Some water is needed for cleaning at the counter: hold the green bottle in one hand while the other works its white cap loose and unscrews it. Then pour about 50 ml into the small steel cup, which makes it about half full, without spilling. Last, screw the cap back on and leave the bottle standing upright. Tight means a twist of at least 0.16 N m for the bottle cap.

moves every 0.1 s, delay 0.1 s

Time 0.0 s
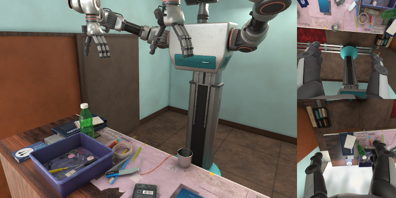C518 R433519492500600500579500439126t500425645i523574647m500574647r477574647e437473574 L519511423500600500421500561126t500576645i523426647m500426647r477426647e601466421

hold
Li500498499r500498499
Li500490495r500490495
Li500486493r500486493
Li500480489r500480489
Li500485491r500485491
Li500487491r500487491
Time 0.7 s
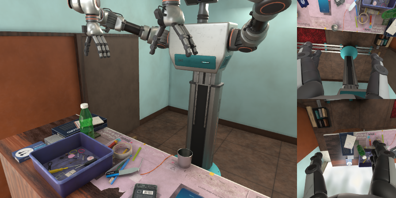C518 R433519492500600500579500439126t500425645i523574647m500574647r477574647e437473574 L519511423500600500421500561126t500576645i523408638m500426647r477408638e601466421

Li500492493r500492493
Li500494495r500494495
Lt500499500m500501500
R500502499499502498500t500506500i500494500m500494500r500494500 Lt500494500m500506500
R500505498497505496500t500511500i500489500m500489500r500489500 Lt500488500m500512500
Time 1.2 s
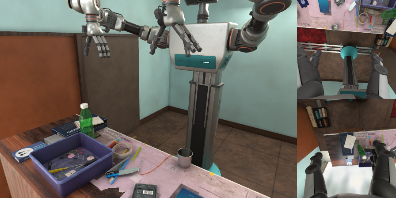C518 R433519492500600500579500438126t500425645i523573647m500573647r477573647e437473574 L519511423500600500421500561126t500575645i523397629m500427647r477397629e601466421

R501509496496509493500t500511500i500489500m500489500r500489500 Lt500489500m500511500
R501513495494512489500t500509499i500490499m500490499r500490499 Lt500490499m500511499
R501518493492516486500t500507499i500489499m500489499r500489499 Lt500493500m500511500
R502522492490519483500t500506500i500490500m500490500r500490500 Lt500494500m500511500
R502523491488521482500t500506500i500495500m500495500r500495500 Lt500494500m500512500
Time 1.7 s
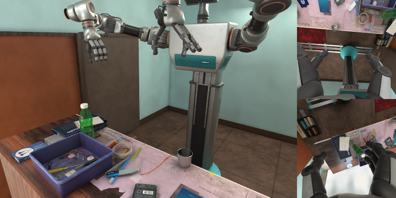C518 R434527488518597487560478423098t500439645i523555646m500555646r477555646e435480577 L519511423500600500421500561097t500560645i523397629m500445647r477397629e601466421

R502523491488522481500t500507500i500496500m500496500r500496500 Lt500493500m500512500
R503523492489521481500t500499500 Lt500492499m500512500
R504524492488521481500t500509501i500492500m500492500r500492500 Lt500492499m500512500
R504524491488522481500t500503499i500499500m500499500r500499500 Lt500491500m500510500
R504524491488522481500t500507499i500498500m500498500r500498500 Lt500491500m500505500
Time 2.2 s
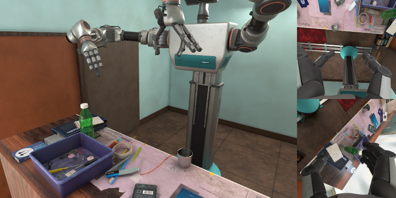C518 R436539483538580455512447416084t500446646i523547646m500547646r477547646e432495589 L519511423500600500421500561069t500550645i523397629m500463647r477397629e601466421

R504524491488522481500t500501499i500503500m500503500r500503500 Lt500490500m500503500
R504525491488522481500 Lt500491500
R505524491488521481500 Lt500490500
R506524491488521481500 Lt500497500i500501501m500508499r500501501
R505524490488522481500 Lt500489498i500503503m500520495r500503503
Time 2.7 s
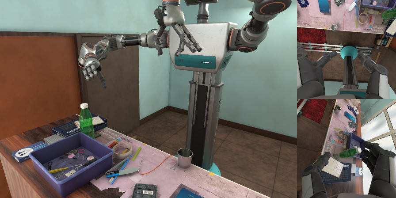C518 R438552477538553424459436435084t500448645i523549646m500549646r477549646e434509601 L519511423500600500421500561052t500538645i523397629m500468647r477397629e601466421

R505524490488522481500 Lt500496500i500501500m500499500r500501500
R505523491489521484500e511538513 Li500499499r500499499
R504520492491518486500e513541510 Li500498498r500498498
R504517493492515488500
R504517492492515488500
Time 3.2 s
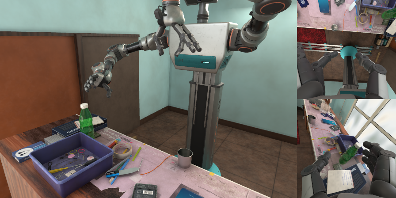C518 R440563471519527406421447469084t500448645i523550646m500550646r477550646e439527608 L519511423500600500421500561046t500533645i523398629m500469646r477398629e601466421

R503518491492516487500
R502518491491518486500
R501519489490520484500
R501522488489522482500
R500523487488523482500
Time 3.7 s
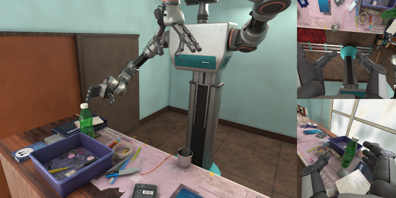C518 R441573466492510401405469504084t500448645i523550646m500550646r477550646e460565607 L519511423500600500421500561047t500533645i523397629m500468647r477397629e601466421

R499523487489523482500
R498521486491519485500
R498519487493514489500
R498517488496508494500
R497514489
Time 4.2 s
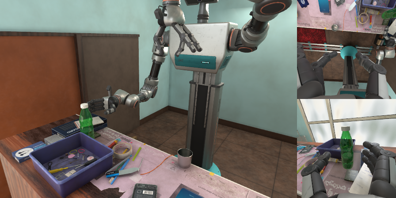C518 R439585459462500408408499538084t500448645i523550646m500550646r477550646e503593586 L519511423500600500421500561047t500533645i523397629m500468647r477397629e601466421

R497508493
hold
hold
hold
R499500494t500504500i500497500m500497500r500497500
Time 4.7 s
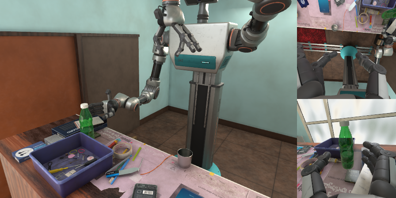C518 R438587456461500408408500539084t500448645i523550646m500550646r477550646e507594581 L519511423500600500421500561047t500533645i523397629m500468647r477397629e601466421

R496501487t500506500i500495500m500495500r500495500
R493502480i500495500m500495500r500495500
R491502475i500495500m500495500r500495500
R491501477i500495500m500495500r500495500
R493501482t500502500
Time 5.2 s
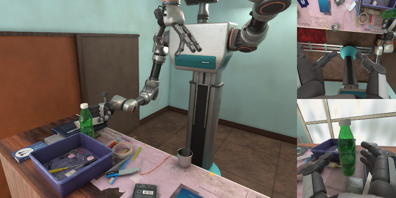C518 R435588447461500408408500539073t500453645i523544646m500544646r477544646e504593572 L519511423500600500421500561047t500533645i523397629m500468647r477397629e601466421

R495501486t500503500
R496500490t500504500
Rt500505500i500497500m500497500r500497500
Rt500502500i500499500m500499500r500499500
hold
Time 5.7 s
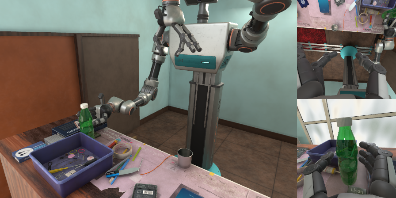C518 R432588441461500408408500539065t500458645i523540646m500540646r477540646e502591565 L519511423500600500421500561047t500533645i523397629m500468647r477397629e601466421

R500500500i500501500m500501500r500501500
Rt500503500i500497500m500497500r500497500
Rt500505500i500495500m500495500r500495500
Rt500505500
Rt500505500i500495500m500495500r500495500
Rt500505500i500495500m500495500r500495500
Rt500505500i500495500m500495500r500495500
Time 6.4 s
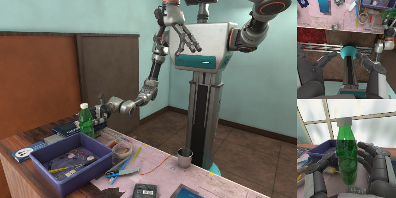C518 R432588441461500408408500539056t500462645i523535647m500536647r477536647e502591565 L519511423500600500421500561047t500533645i523397629m500468647r477397629e601466421

Rt500505500i500495500m500495500r500495500
Rt500499500i500495500m500501500r500501500
Rt500505499i500498500m500498500r500498500
Rt500516497i500494499m500493499r500493499
Rt500525493i500489497m500487497r500487497
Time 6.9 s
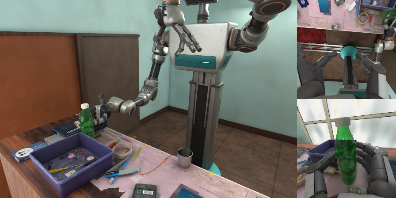C518 R432588441461500408408500539052t500464645i523531647m500533647r477533647e502591565 L519511423500600500421500561047t500533645i523397629m500468647r477397629e601466421

Rt500526492i500487497m500486497r500486497
R500499500t500526492i500485497m500484497r500484497 L500500500500501500500
R500493500i500485497m500484497 L498502500500504500500
R500485500r500485497 L496504500500508500500
R502475499m500486497 L494506499500512500500
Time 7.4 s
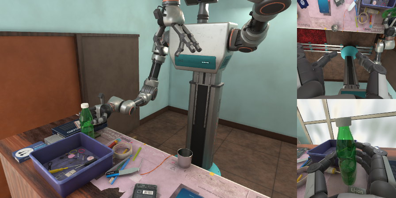C518 R432587441461500408408500539043t500469644i523529646m500530646r477530646e502591565 L518512423500600500423500563047t500533645i523397629m500468647r477397629e601466421

R507468498 L491508499500516500500
R519467495500497500500 L489511499500521500500
R532470491500493500500e489498506 L488512499500525500500
R541481488500491500500e493499506 L487512499500526500500
R546492487499491500500e501501503 L486513499500526500500
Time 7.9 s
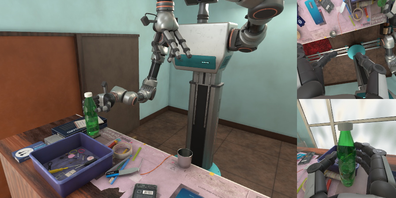C518 R441572439465500406406500535043t500469644i523527646m500530647r477529646e499591566 L513516422500600500449500586047t500533645i523397629m500468647r477397629e595470421

R548498487499491500500e506502501 L487513498500526501500
R549500487500490500500 L487513498500527501500
R549500486500490500500 L487513498499527501500
R548500486500491500500 L487514499499526500500
R548500487500491500500 L488514499500526500500
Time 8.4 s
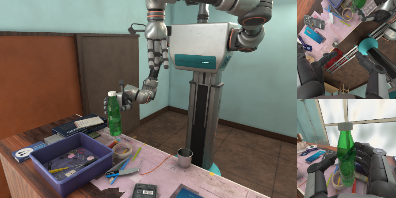C518 R468570431482500402402500518043t500469644i523527646m500530647r477529646e502592566 L506524421500600500499500600047t500533645i523397629m500468647r477397629e588476423

R547500487500490500500 L489514499500526500500
R541500488500491500500 L490515499500526500500
R534500490500493500500 L491516499500527501500
R525500493500495500500 L492517499500527501500
R518499495500497500500 L493517499500525500500
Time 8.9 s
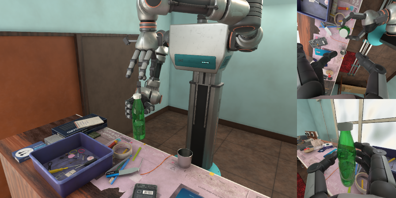C518 R493570424498500400400500502043t500469644i523527646m500530647r477529646e507592563 L499533421500600500553500585047t500533645i523397629m500468647r477397629e581483424

R509499498500498500500 L495516500500522500500
L497514500500518500500
L498514500499510500500
L499514500
L500509500
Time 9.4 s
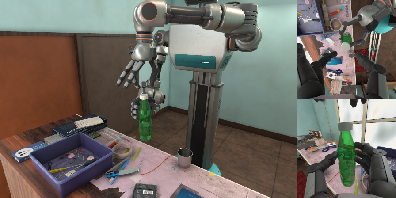C518 R497570423501500400400500499043t500469644i523527646m500530647r477529646e507592562 L497541421501600500577500564047t500533645i523397629m500468647r477397629e580487425

hold
hold
L500500501
L500501501t500497500m500503500
L498507500m500504499
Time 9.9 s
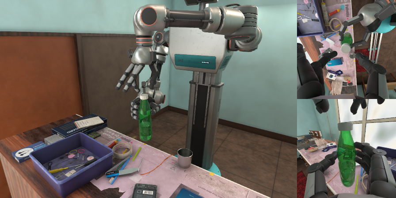C518 R497570423501500400400500499043t500469644i523527646m500530647r477529646e507592562 L497543421500600500577500564047t500533645i523397629m500468647r477397629e580488424

L496514499500500499500t500489497i500504503m500516496r500504503
L497516499t500497500i500499500m500503500r500499500
L499515500500500499500t500491498i500502501m500511498r500502501
L501510501500500499500t500502501i500498498m500495502r500498498
L501505501500500499500
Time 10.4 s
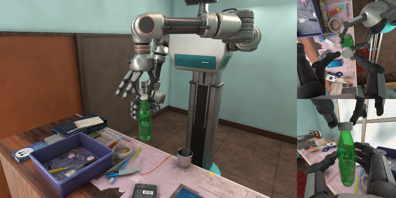C518 R497570423501500400400500499043t500469644i523527646m500530647r477529646e507592562 L496550420502600500576499564031t500526644i523399630m500478645r477399630e578492425

L500502500i500498499m500493502r500498499
Lm500497501
Lm500499500
hold
Lt500497500m500503500
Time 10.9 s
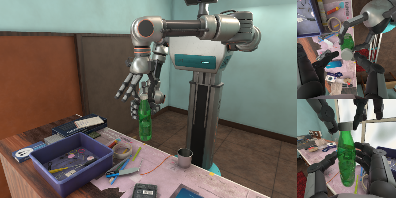C518 R497570423501500400400500499043t500469644i523527646m500530647r477529646e507592562 L496552420503600500576498564038t500528645i523397629m500473647r477397629e577492425

Lt500495500m500505500
Lm500505500
Lt500495500m500505500
Lt500495500m500505500
Lt500501500m500505500
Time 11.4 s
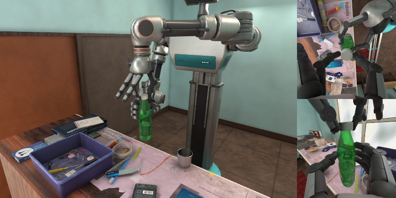C518 R497570423501500400400500499043t500469644i523527646m500530647r477529646e507592562 L496552421503600500576498564028t500524645i523397629m500478647r477397629e577492425

Lt500491497i500501501m500514495r500501501
Lt500481492i500504504m500528487r500504504
L500500501500499500500t500473488i500507506m500537480r500507506
L500500501500495500500i500507506m500535480r500507506
L500500500499490500500t500476490i500507505m500533483r500507505
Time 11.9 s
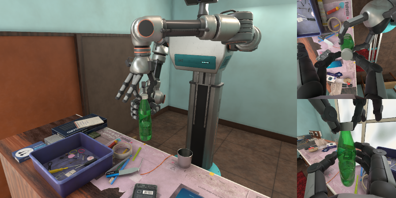C518 R497570423501500400400500499043t500469644i523527646m500530646r477529646e507592562 L496552421503600500576498565023t500522644i523401632m500481646r477401632e577492425

L500500500499486500500t500483494i500507505m500525489r500507505
L500500500500483500500i500506504m500524490r500506504e499495501
L500500500500478500500t500480493i500507504m500528487r500507504
L500499500499474500500t500478491m500532484
L500500500499473500500t500476490i500505503m500535482r500505503
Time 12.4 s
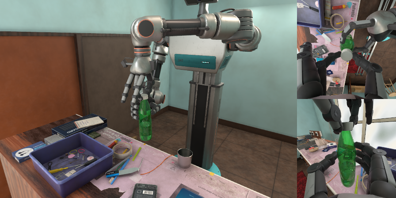C518 R497570423501500400400500499043t500470644i523527647m500530647r477529647e506591562 L496552421503600500554499584023t500522644i523411640m500481646r477411640e577491425

L500500500499473500500t500475489i500506503m500536480r500506503
L501500500499476500500
L501499500499481500500
L500499500500489500500t500477490i500503501m500533483r500503501
R500500500500501500500 L500500500t500483494i500504502m500525489r500504502
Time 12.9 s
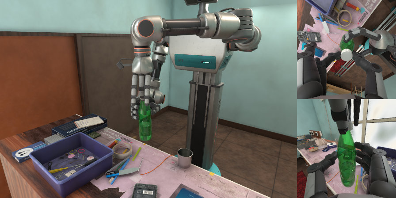C518 R497570423501500400400500499043t500470644i523527647m500530647r477529647e506591562 L496552421503600499511500599023t500522644i523419644m500481646r477419644e577490425

Lt500489497i500505502m500517494r500505502
Li500503501r500503501
L500499500500498500500t500488496i500501500r500501500
Rt500523493i500488496m500485496 L500499500499487500500i500499499
L500500500499473500500
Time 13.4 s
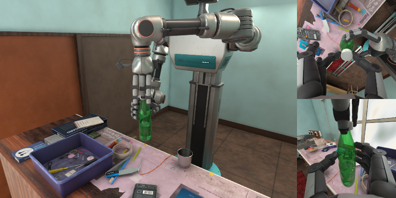C518 R497570423500500400400500500043t500470644i523527647m500530647r477529647e507592562 L496552420503600500507500600024t500523645i523424646m500481646r477424646e577490426

L500500500499461501500
L501499500499454501500t500485494i500499500m500521491r500499500
L501499500499451500500t500482493m500525489
L500500500498450500500t500480492m500528487
L500500500498450500500t500478491m500532484
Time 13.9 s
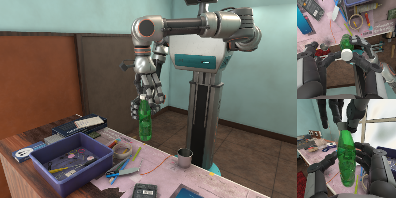C518 R497570423500500400400500500043t500470644i523527646m500530647r477529647e507592562 L496551420503600500438502578023t500522645i523422645m500481646r477423645e577490425

L500499500499451500500t500475489m500535481
R500500500499500500500 L500499500499451501500t500474488m500536480
L501499500498450501500
L501499500499450500500
L500499500499450500500e499494502
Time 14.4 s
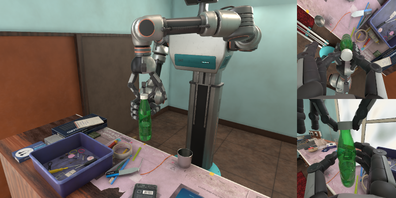C518 R497570423500500400400500500043t500470644i523527646m500530647r477529647e507592562 L496551420502600499400502494023t500522644i523422645m500481646r477423645e578488425

L500500500498450500500
L500499500498451500500
L500499500499451501500
L501499500499450501500
L501499499498450501500
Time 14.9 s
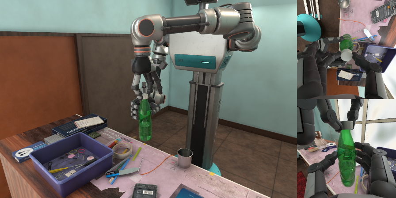C518 R497570423500500400400500500043t500470644i523527646m500530647r477529647e507592562 L496551421503600499448501415023t500521644i523422645m500481646r477423645e577486426

L500499500498450500500
L500499500499450500500
L500499500499451500500
L500499500498451500500
L500499500498451500500e500491503
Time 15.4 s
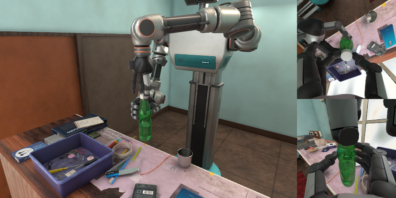C518 R497570423500500400400500500043t500470644i523527646m500530646r477529647e507592562 L496551421503600500540499408023t500521644i523422645m500481646r477423645e577485427

L501499500498455501500
L501499500499461500500
L500500500499469500500
R500499500 L500500500499478500500
L500498500500488500500
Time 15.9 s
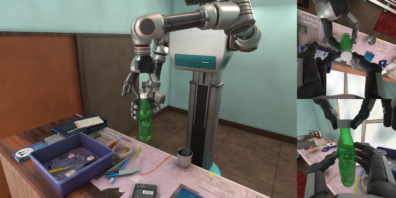C518 R497570423500500400400500500043t500469644i523527646m500530646r477529647e507592562 L496551421503600499593497464023t500521644i523423645m500481646r477423645e577482428

L500495500
L500491501t500481492i500501500m500530486r500501500
L500488501t500487496i500503501m500521492r500503501
L500487500t500489497i500502501m500518494r500501500
L499486500i500499500m500518493
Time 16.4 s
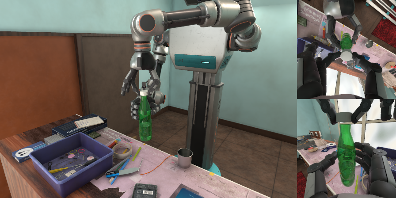C518 R497570423500500400400500500043t500470644i523527646m500530646r477529647e507592562 L496547421503600500597497474023t500521644i523424645m500480646r477424646e577480428

L499488500r500498499
L500492500
L500496500
hold
hold
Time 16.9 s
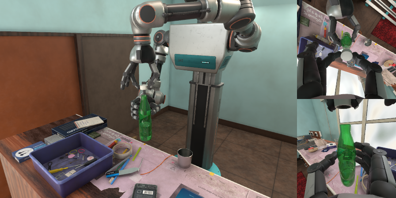C518 R497570423500500400400500500043t500470644i523527646m500530646r477529647e507592562 L496542421503600500597497474024t500522645i523423645m500480646r477423645e577478429

R498500500500499502500
R497500500500498505500
R496501499500498508500
R497502497500497511500
R499503495500496514500
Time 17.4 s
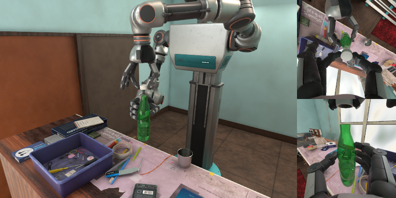C518 R496570423502500400400493498043t500470644i523527646m500530646r477529647e503591562 L496542421503600500597497474024t500522645i523423645m500480646r477423645e577478429

R501504493500496516500
R503506491501495517500
R506507489501495517500
R509508487501495517500
R511508486501495517500
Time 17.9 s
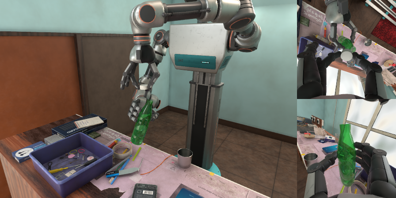C518 R497573418510503401408463489043t500469644i523527646m500530646r477529647e492586559 L496542421503600499597497474024t500522645i523423645m500480646r477423645e577478429

R512507486501496517500
R514508485502496517500
R515509485502496518500e490488482
R515509485502496518500
R514510486502496517500
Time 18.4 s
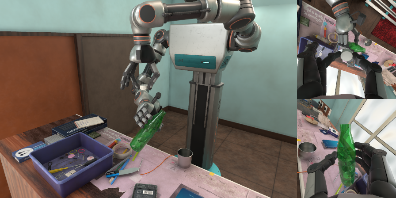C518 R504578410516510402426435481043t500469644i523527646m500530646r477529647e487581550 L496542421503600499597497474024t500522645i523423645m500480646r477423645e577477429

R514510486502496517500
R513510488502497517500
R511511489502497517500
R509512491503497517500
R507512493503497517500
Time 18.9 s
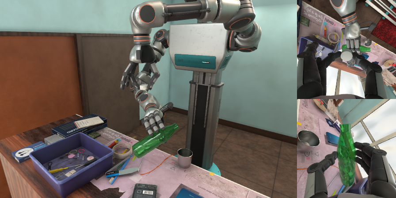C518 R512585402518519403452416474043t500469644i523527646m500530646r477529647e486576541 L496542421503600499597497474024t500522645i523423645m500480646r477423645e577478429

R504511495502497516500
R502510498502498514500
R500508499502499511500
R500507500502499509500
R500505500501499507500
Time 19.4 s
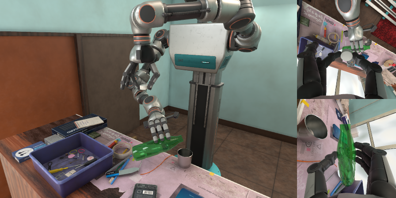C518 R514591400515528405478407469043t500469644i523527646m500530646r477529647e483572536 L496542421503600499597497474024t500522645i523423645m500480646r477423645e577477429

R500503500501499506500t500526491i500487497r500486496
R500502500
hold
hold
hold
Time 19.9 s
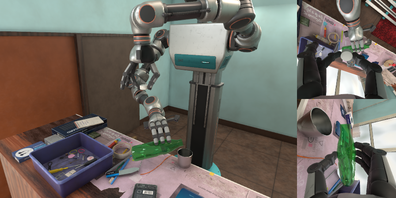C518 R514593400514531406486406467043t500469644i523527646m500530646r477529646e482570535 L496542421503600500597497474024t500522645i523423645m500480646r477423645e577478429

hold
hold
hold
hold
hold
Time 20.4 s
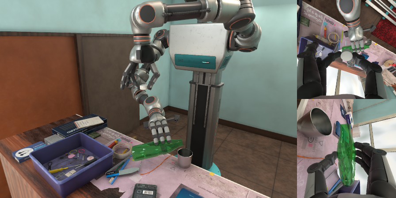C518 R514593400514531406486407467043t500469644i523527646m500530646r477529646e482570535 L496542421503600500597497474024t500522645i523423645m500480646r477423645e577478429

hold
hold
hold
hold
hold
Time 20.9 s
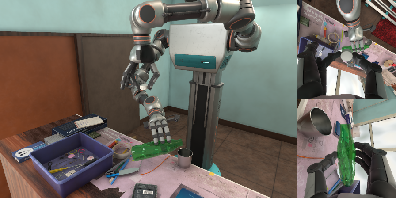C518 R514593400514531406486407467043t500469644i523527646m500530646r477529646e482570535 L496542421503600500597497474024t500522645i523423645m500480646r477423645e577478429

hold
R500501500499500503500
R500503500499500505500
R501505501499500506500
R502505501499500506500
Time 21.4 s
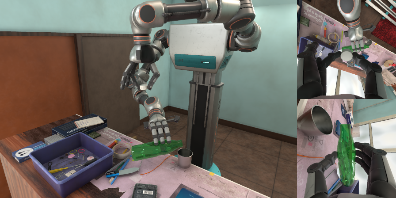C518 R513594400512531406491406468043t500469644i523527646m500530646r477529646e483571535 L496542421503600500597497474024t500522645i523423645m500480646r477423645e577477429

R501504500500500506500
R500502500500500506500
R501500500499500505500
R501499500499500505500
R500498500500500504500
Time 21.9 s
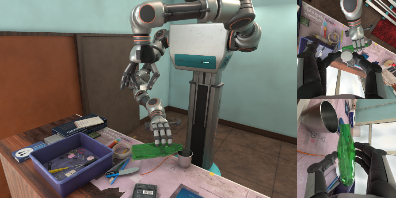C518 R514596400509531405500405469043t500469644i523527646m500530646r477529646e485572535 L496542421503600500597497474024t500522645i523423645m500480646r477423645e577478429

R500498501500500503500
R500498501500500503500e497497499
Re497497498
R501499500499500501500
R501499500500500501500
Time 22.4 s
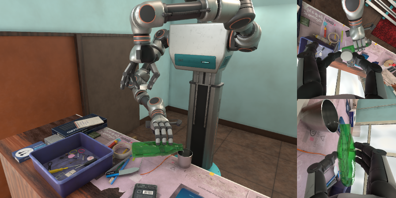C518 R514595400507531405505405469043t500469644i523527646m500530646r477528646e483571535 L496542421503600500597497474024t500522645i523423645m500480646r477423645e577477429

R500499500500500501500
hold
R500500500500500501500
hold
hold
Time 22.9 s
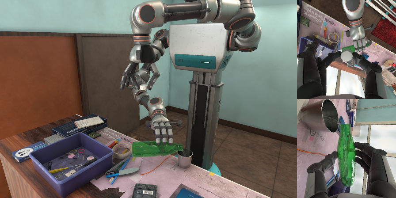C518 R514595400507531405507405470043t500469644i523527646m500530646r477528646e484571535 L496542421503600500597497474024t500522645i523423645m500480646r477423645e577477429

R501499500
R501499500500500501500
hold
hold
hold
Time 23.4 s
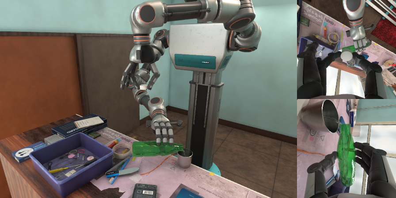C518 R514595400506531405508405469043t500469644i523527646m500530646r477528646e484571534 L496542421503600500597497474024t500522645i523423645m500480646r477423645e577477429

hold
R500499500500500501500
hold
R500499501
R500499501499500501500
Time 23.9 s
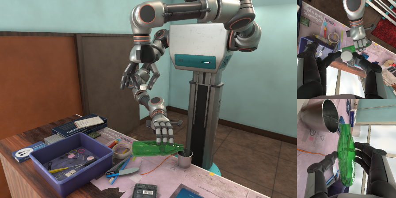C518 R514594400506531405508405469043t500469644i523527646m500530646r477528646e483570534 L496542421503600500597497474024t500522645i523423645m500480646r477423645e577477429

R500499500
hold
hold
R500499500500500501500
hold
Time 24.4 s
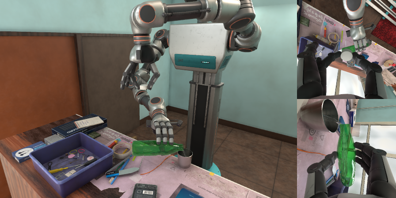C518 R514594400506531405509405470043t500469644i523527646m500530646r477528646e484571534 L496542421503600500597497474024t500522645i523423645m500480646r477423645e577477429

hold
hold
R500500500500500501500
hold
R501499500
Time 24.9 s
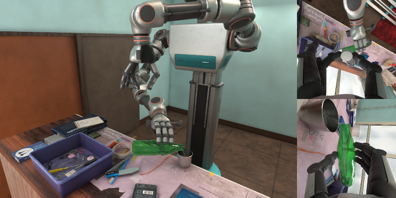C518 R514594400506531405510405470043t500469644i523527646m500530646r477529646e484570534 L496542421503600500597497474024t500522645i523423645m500480646r477423645e577477429

hold
R499501500500500497500
R498504500501500492500
R499503501501500489500
R498500501501500488500
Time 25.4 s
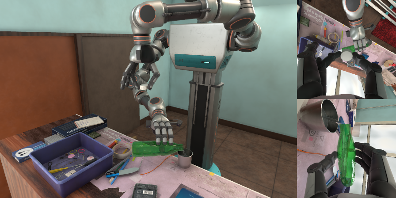C518 R514595400507531405505405469042t500469644i523527646m500530646r477528646e484571535 L496542421503600500597497474024t500522645i523423645m500480646r477423645e577477429

R498497500501500490500
R500495500501500493500
R500496500
R500498500500500499500
hold
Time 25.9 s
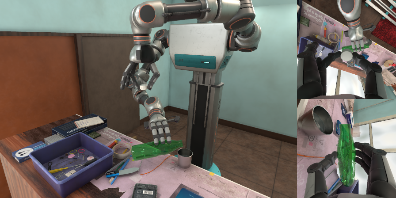C518 R514594400512531406490406468042t500469644i523527646m500530646r477528646e483571535 L496542421503600500597497474024t500522645i523423645m500480646r477423645e577477429

hold
hold
hold
hold
hold
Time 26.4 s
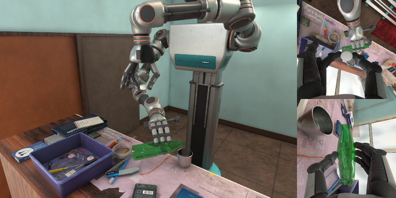C518 R514593400512531406489406468042t500469644i523527646m500530646r477528646e483571535 L496542421503600500597497474024t500522645i523423645m500480646r477423645e577477429

hold
hold
hold
hold
hold
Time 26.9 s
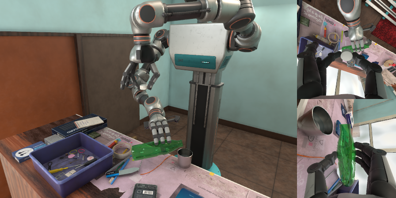C518 R514593400512531406489406468042t500469644i523527646m500530646r477528646e483571535 L496542421503600500597497474024t500522645i523423645m500480646r477423645e577477429

hold
R500500500
hold
hold
hold
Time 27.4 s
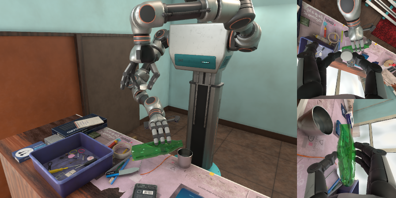C518 R514594400512531406489406468042t500469644i523527646m500530646r477528646e483571535 L496542421503600500597497474024t500522645i523423645m500480646r477423645e577477429

hold
hold
hold
hold
R501503500500500503500
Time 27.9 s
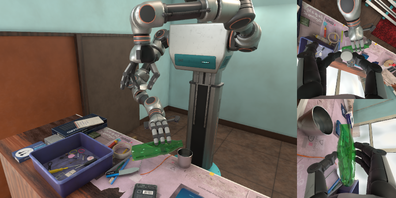C518 R514594400512531406489406468042t500469644i523527646m500530646r477528646e483571535 L496542421503600500597497474024t500522645i523423645m500480646r477423645e577477429

R501505500499500506500
R501505500499500507500
R500503500499500508500
R500500500499500508500e497497498
R501497501499500507500
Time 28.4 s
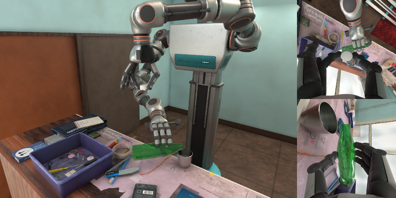C518 R514596400509531405499405469042t500469644i523527646m500530646r477528646e485572535 L496542421503600500597497474024t500522645i523423645m500480646r477423645e577477429

R500497500500500505500
R501498500500500503500
R501498500500500503500
hold
R500498500500500501500
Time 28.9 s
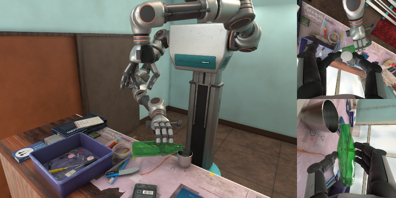C518 R514595400506531405508405470042t500469644i523527646m500530646r477528646e483570534 L496542421503600500597497474024t500522645i523423645m500480646r477423645e577478429

R500499500500500501500
R500499500500500501500
hold
R500499500500500501500
hold
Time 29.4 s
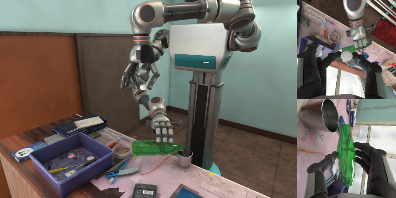C518 R514594400506531405509405469042t500469644i523527646m500530646r477528646e483570534 L496542421503600500597497474024t500522645i523423645m500480646r477423645e577478429

hold
hold
R500502501500500497500
R499504501500500493500
R499502500501500489500
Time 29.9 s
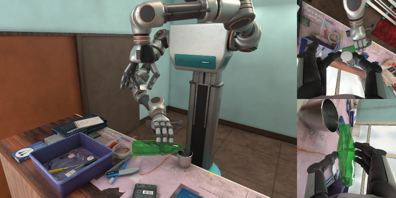C518 R514594400506531405508405469042t500469644i523527646m500530646r477528646e483570534 L496542421503600500597497474024t500522645i523423645m500480646r477423645e577478429

R499499499501500488500
R499496500501500490500
R499495500501500493500
R500496500500500496500
hold
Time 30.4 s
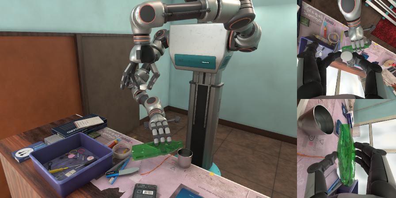C518 R514594400512531406490406468042t500469644i523527646m500530646r477528646e482570535 L496542421503600500597497474024t500522645i523423645m500480646r477423645e577478429

hold
hold
hold
hold
hold
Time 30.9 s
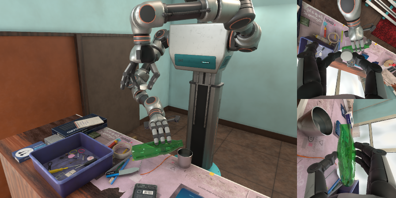C518 R514593400513531406489406468042t500469644i523527646m500530646r477528646e482571535 L496542421503600500597497474024t500522645i523423645m500480646r477423645e577478429

hold
hold
hold
hold
hold
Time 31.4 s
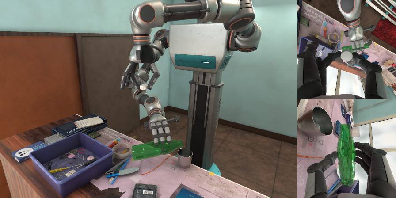C518 R514593400513531406489406468042t500469644i523527646m500530646r477528646e483571535 L496542421503600500597497474024t500522645i523423645m500480646r477423645e577478429

hold
hold
hold
hold
hold
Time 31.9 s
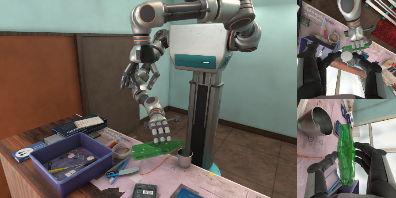C518 R514593400513531406489406468042t500469644i523527646m500530646r477528646e483571535 L496542421503600500597497474024t500522645i523423645m500480646r477423645e577478429

R500496500499500496500
R499493501499501492500
R500490502498502488500
R499487502498502484500
R497486504498502483500
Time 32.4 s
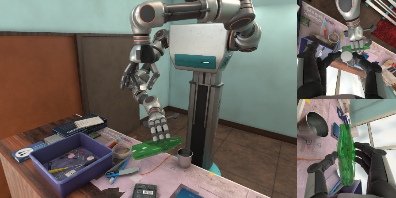C518 R514591400515527405477407470042t500469644i523527646m500530646r477528646e484572537 L496542421503600500597497474024t500522645i523423645m500480646r477423645e577478429

R494486507497503483500
R491487509497503483500
R489488511498503483500
R488488512498503482500
R487488513497503482500
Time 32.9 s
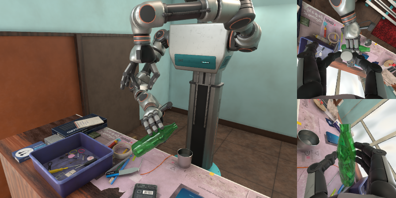C518 R509582405518517403443421476042t500469644i523527646m500530646r477528646e485578545 L496542421503600500597497474024t500522645i523423645m500480646r477423645e577478429

R485490514497504483500
R485490515498504483500
R486490516498504483500
R486490515498504483500
R487491515499505483500
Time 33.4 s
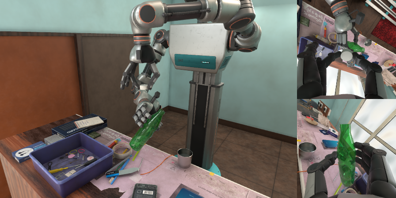C518 R502577412515508401420442483042t500469644i523527646m500530646r477528646e487582553 L496542421503600500597497474024t500522645i523423645m500480646r477423645e577478429

R489492514499505483500
R491492513498504483500
R493493512499505483500
R496494510499505483500e518509508 L500501500
R499494508499505484500e520508505 L501503500
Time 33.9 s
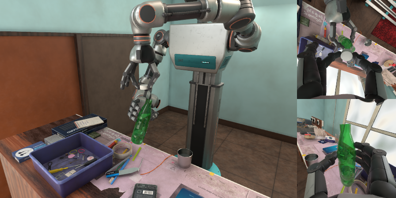C518 R496572420508502400404472492042t500470644i523527646m500530646r477528646e493587561 L496542421503600500597497474024t500522645i523423645m500480646r477423645e577478429

R501495505500504486500e522507503 L500505500
R503497503500503488500e522506501 L500506500
R504498502500503491500 L500507500
R503498501500502493500 L501507500
R502500500 L501505500
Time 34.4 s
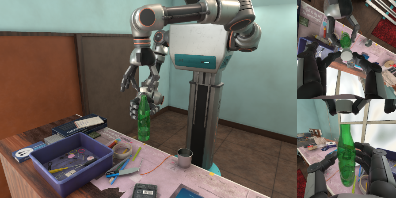C518 R496570423501500400400497499042t500470644i523527646m500530646r477528646e504591562 L496545421503600500597497474024t500522645i523423645m500480646r477423645e577479429

L500504500
hold
hold
hold
L499502501
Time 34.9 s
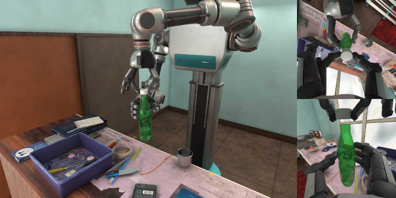C518 R497570423501500400400500499042t500470644i523527646m500530646r477528646e506591562 L496547421503600500597497474024t500522645i523423645m500480646r477423645e577480428

L499504501
L499504501
L500504500
L500504500
L499503500
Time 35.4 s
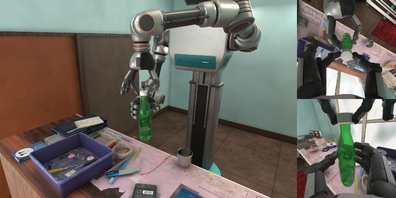C518 R497570423501500400400500499042t500470644i523527646m500530646r477528646e506591562 L496548421503600499597497474024t500522645i523423645m500480646r477423645e576481428

L500502500
R500500500 L501501499
hold
L502500501
L501501502
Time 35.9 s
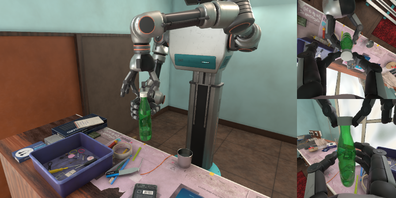C518 R497570423501500400400500499042t500470644i523527646m500530646r477528646e506591562 L496549421503600500597497474024t500522645i523423645m500480646r477423645e576481428

L499501502
L498501501
hold
L500501499
hold
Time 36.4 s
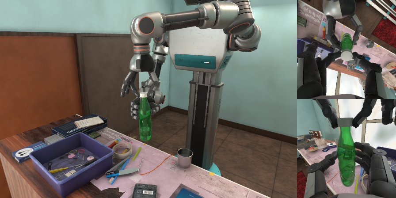C518 R497570423501500400400500499042t500470644i523527646m500530646r477528646e506591562 L496550421503600499597497474024t500522645i523423645m500480646r477423645e576481428

L501500500
hold
L500500500
hold
hold
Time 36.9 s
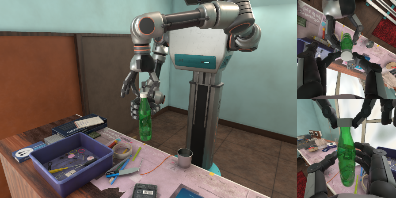C518 R497570423501500400400500499042t500470644i523527646m500530646r477528646e506591562 L496550421503600499597497474024t500522645i523423645m500480646r477423645e576481428

L500502500
L500503500500501500500
L500503500500506500500
L500501500500513500500
L501501500501524500500
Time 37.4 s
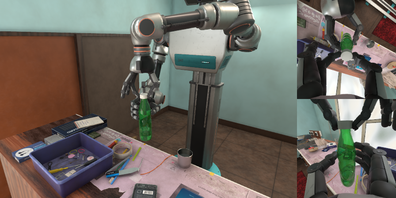C518 R497570423501500400400500499042t500470644i523527646m500530646r477528646e506591562 L496551421503600499595497470024t500522645i523423645m500481646r477423645e576482428

L501501500501536500500
L501500500501545500500t500486495m500519493
L501500500501551499500t500484494m500523491
L500501499501553499500t500481492m500527488
L500501500502553500500t500479491m500530485
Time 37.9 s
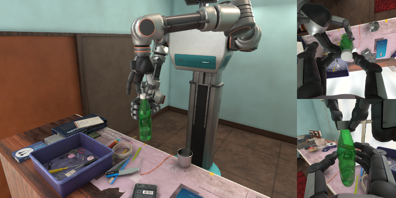C518 R497570423501500400400500499042t500470644i523526646m500529646r477528646e506591562 L496551421503600499552498415024t500522645i523423645m500481646r477423645e577484427

L501501499501553500500t500477490m500534483
L501500499501553500500t500475489m500537480
L500500499501553499500
L499501499501553499500
L499501500501553500500
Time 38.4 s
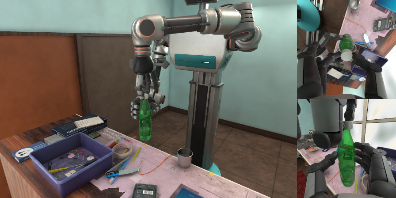C518 R497570423501500400400499499042t500470644i523526646m500529646r477529646e506591562 L496551421503600500454501411023t500521644i523423645m500481646r477423645e577487426

L500500500501553500500
L500500499501553500500
L499500499501553500500
L499501500501553500500e500500500
L499501501502553500500
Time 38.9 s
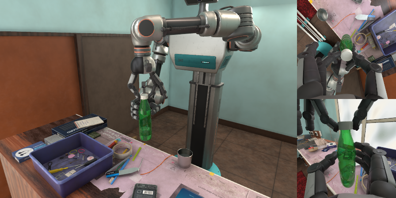C518 R497570423501501400400500499042t500470644i523527646m500529646r477528646e506591562 L496552420503600499400503503023t500521644i523423645m500481646r477423645e577489426

L499500500502553500500
L499500500501553500500
L500500501501553500500
L500500501502553500500
L499500500502551500500
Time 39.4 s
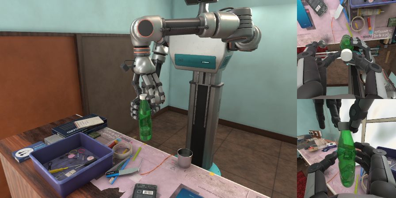C518 R497570423501501400400500499042t500470644i523527646m500530646r477528646e506591562 L496552421503600499442502582023t500521644i523423645m500481646r477423645e577490426

L499501500501548500500
L500501501501542500500
L500500501501535500500
L500500500501529500500
L500500500501525500500
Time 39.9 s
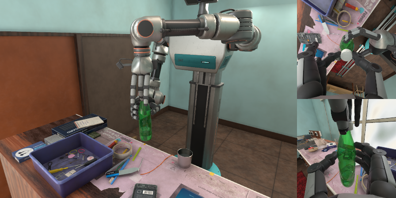C518 R497570423500500400400500500042t500470644i523527646m500529646r477528646e506591562 L496552421503600499523500597023t500521644i523423645m500481646r477423645e577491425

L500500500501519500500
L500500500500514500500
L500500500500508500500
hold
hold
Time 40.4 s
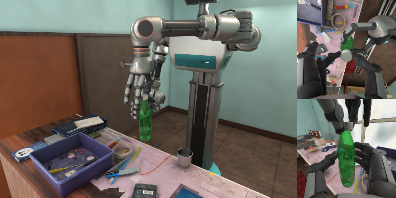C518 R497570423500500400400500500042t500470644i523526646m500529646r477528646e507591562 L495552421502600499552499585023t500521644i523423645m500481646r477423645e577492425

Lt500481492m500529486
Lt500493498m500511497
Lt500501500m500499500
Lt500501500m500499500
R500499500499499499500 Lt500502500m500499500
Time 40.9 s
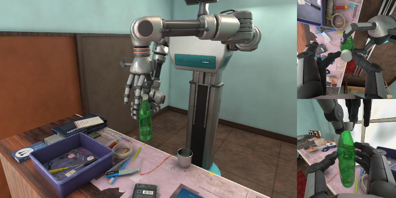C518 R497570423500501400400500500042t500470644i523526646m500529646r477528646e507591562 L495552421502600500552499585025t500522645i523423645m500479647r477423645e577492425

Lt500502500m500499500
Lt500506500i500494497m500494500r500494497
Lt500513500i500486492m500488500r500484492
Lt500515500i500481489m500485500r500483491
Lt500511500i500484490r500487491
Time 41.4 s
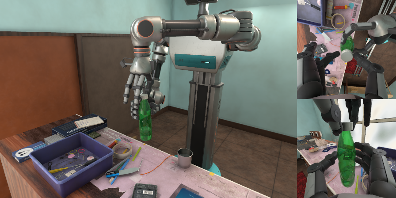C518 R497570423501500400400500499042t500470644i523526646m500529646r477528646e506591562 L496552421502600500553499585038t500529645i523417643m500473647r477416642e577492425

Li500489492r500491493
Li500494495r500492493
Lr500494495
Li500497497r500496497
L500499501
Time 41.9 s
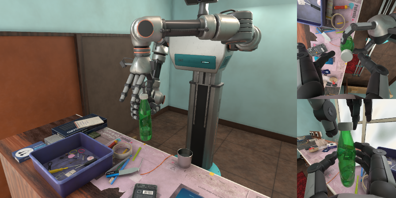C518 R497570423501500400400500499042t500470644i523526646m500529646r477528646e506591562 L496552421502600500553499585059t500539645i523399631m500462647r477400631e577492425

L500498501
L500497500i500497497
L501491500
R501501500 L502482500
R505503497500501501500 L507473499
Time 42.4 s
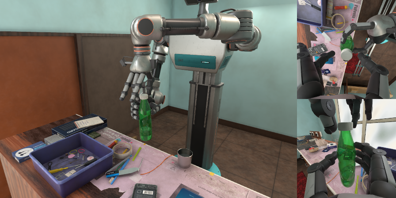C518 R497570423501500400400500499042t500470644i523526646m500529646r477528646e506591562 L496550421502600500553499585060t500540645i523400632m500462647r477397629e577491425

R509506492 L511468498
R514511488501500501500 L514471497
R517517486501500502500 L514477497e511483497
R515522488 L512484497e511487497
R511524492500500501500 L509489498
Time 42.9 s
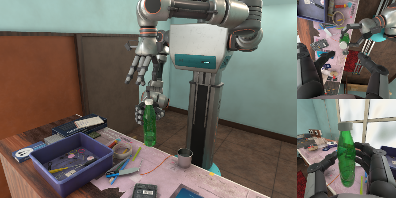C518 R502575418500500400400498500042t500470644i523526646m500529646r477528646e513592558 L501535420502600499553499585060t500540645i523400631m500462647r477397629e583482424

R506521495 L504494500
R503516497
R501511499
R500507500
R500504500
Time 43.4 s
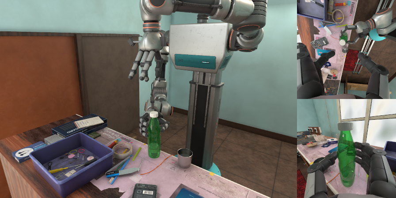C518 R506585415500500400400497500042t500470644i523526646m500529646r477528646e519592556 L504532419502600500553499585060t500540645i523400631m500462647r477397629e585480423

R500503500
hold
Ri500487496m500486497r500487497
hold
hold
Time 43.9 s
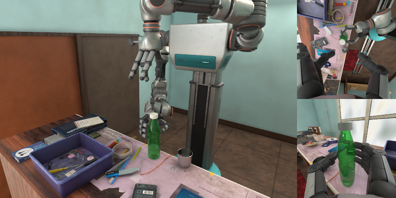C518 R506586415500500400400497500042t500470644i523526646m500529646r477528646e520592556 L504532419502600500553499585060t500540645i523400631m500462647r477397629e585480423

Rt500513497i500493499m500493499r500493499 L500500499
Rt500499500i500500501m500499500r500499500
Ri500501500m500501500r500501500
Rt500499500i500501500m500501500r500501500
Rt500500499i500502500m500502500r500502500
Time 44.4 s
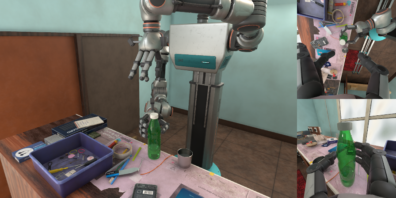C518 R506586415500500400400497500047t500467645i523528647m500531647r477530647e520592556 L504532419502600500553499585060t500540645i523400631m500462647r477397629e585480423

Rt500499500i500502500m500502500r500502500
Rt500493500i500511500m500509500r500509500
Rt500486500i500518499m500513500r500513500
Rt500488500i500513500m500510500r500510500
Rt500494500i500506500m500505500
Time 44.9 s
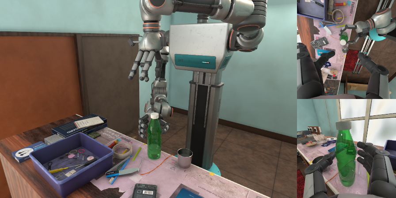C518 R506587415500501400400497500062t500460645i523538647m500539647r477538647e520592556 L504532419502600500553499585060t500540645i523400631m500462647r477397629e585480423

hold
hold
R500500503
R500500510
R500500518
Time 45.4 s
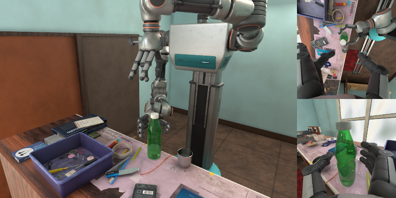C518 R506587416500500400400497500072t500454645i523544647m500544647r477543647e519592557 L504532419502600500553499585060t500540645i523400631m500462647r477397629e585480423

R500498524
R500494531
R500487536
R500482534
R500480528e488501525
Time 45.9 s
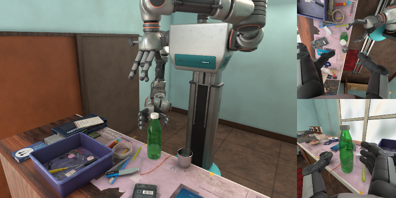C518 R506584431500501400400497500072t500454645i523544647m500544647r477543647e518595571 L504532419502600500553499585060t500540645i523400631m500462647r477397629e585480423

R500482520e489500518
R499487514e494500512
R499492509
hold
hold
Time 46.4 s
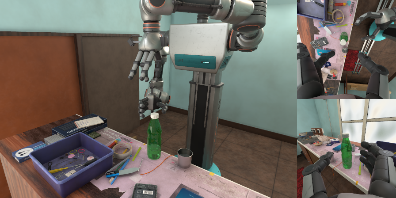C518 R506576441500501400400497500072t500454645i523544647m500544647r477543647e514595581 L504532419502600500553499585060t500540645i523400631m500462647r477397629e585480423

hold
hold
hold
hold
hold
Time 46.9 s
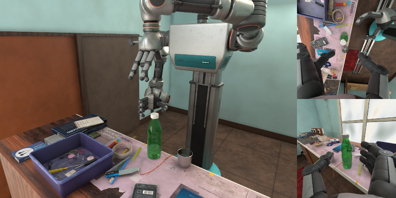C518 R506575441500501400400497500072t500454645i523544647m500544647r477543647e514595581 L504532419502600500553499585060t500540645i523400631m500462647r477397629e585480423

hold
hold
hold
hold
hold
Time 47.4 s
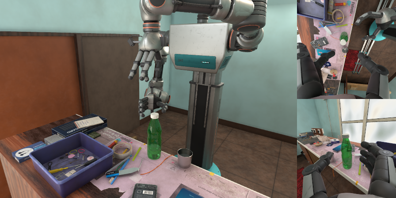C518 R506575441500500400400497500072t500454645i523544647m500544647r477543647e514595581 L504532419502600500553499585060t500540645i523400631m500462647r477397629e585480423

hold
hold
hold
hold
hold
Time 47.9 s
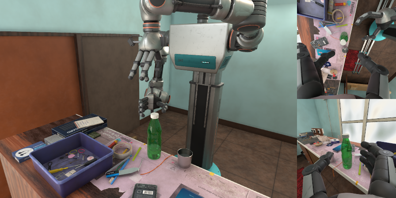C518 R506575441500500400400497500072t500454645i523544647m500544647r477543647e514595581 L504532419502600500553499585060t500540645i523400631m500462647r477397629e585480423

done
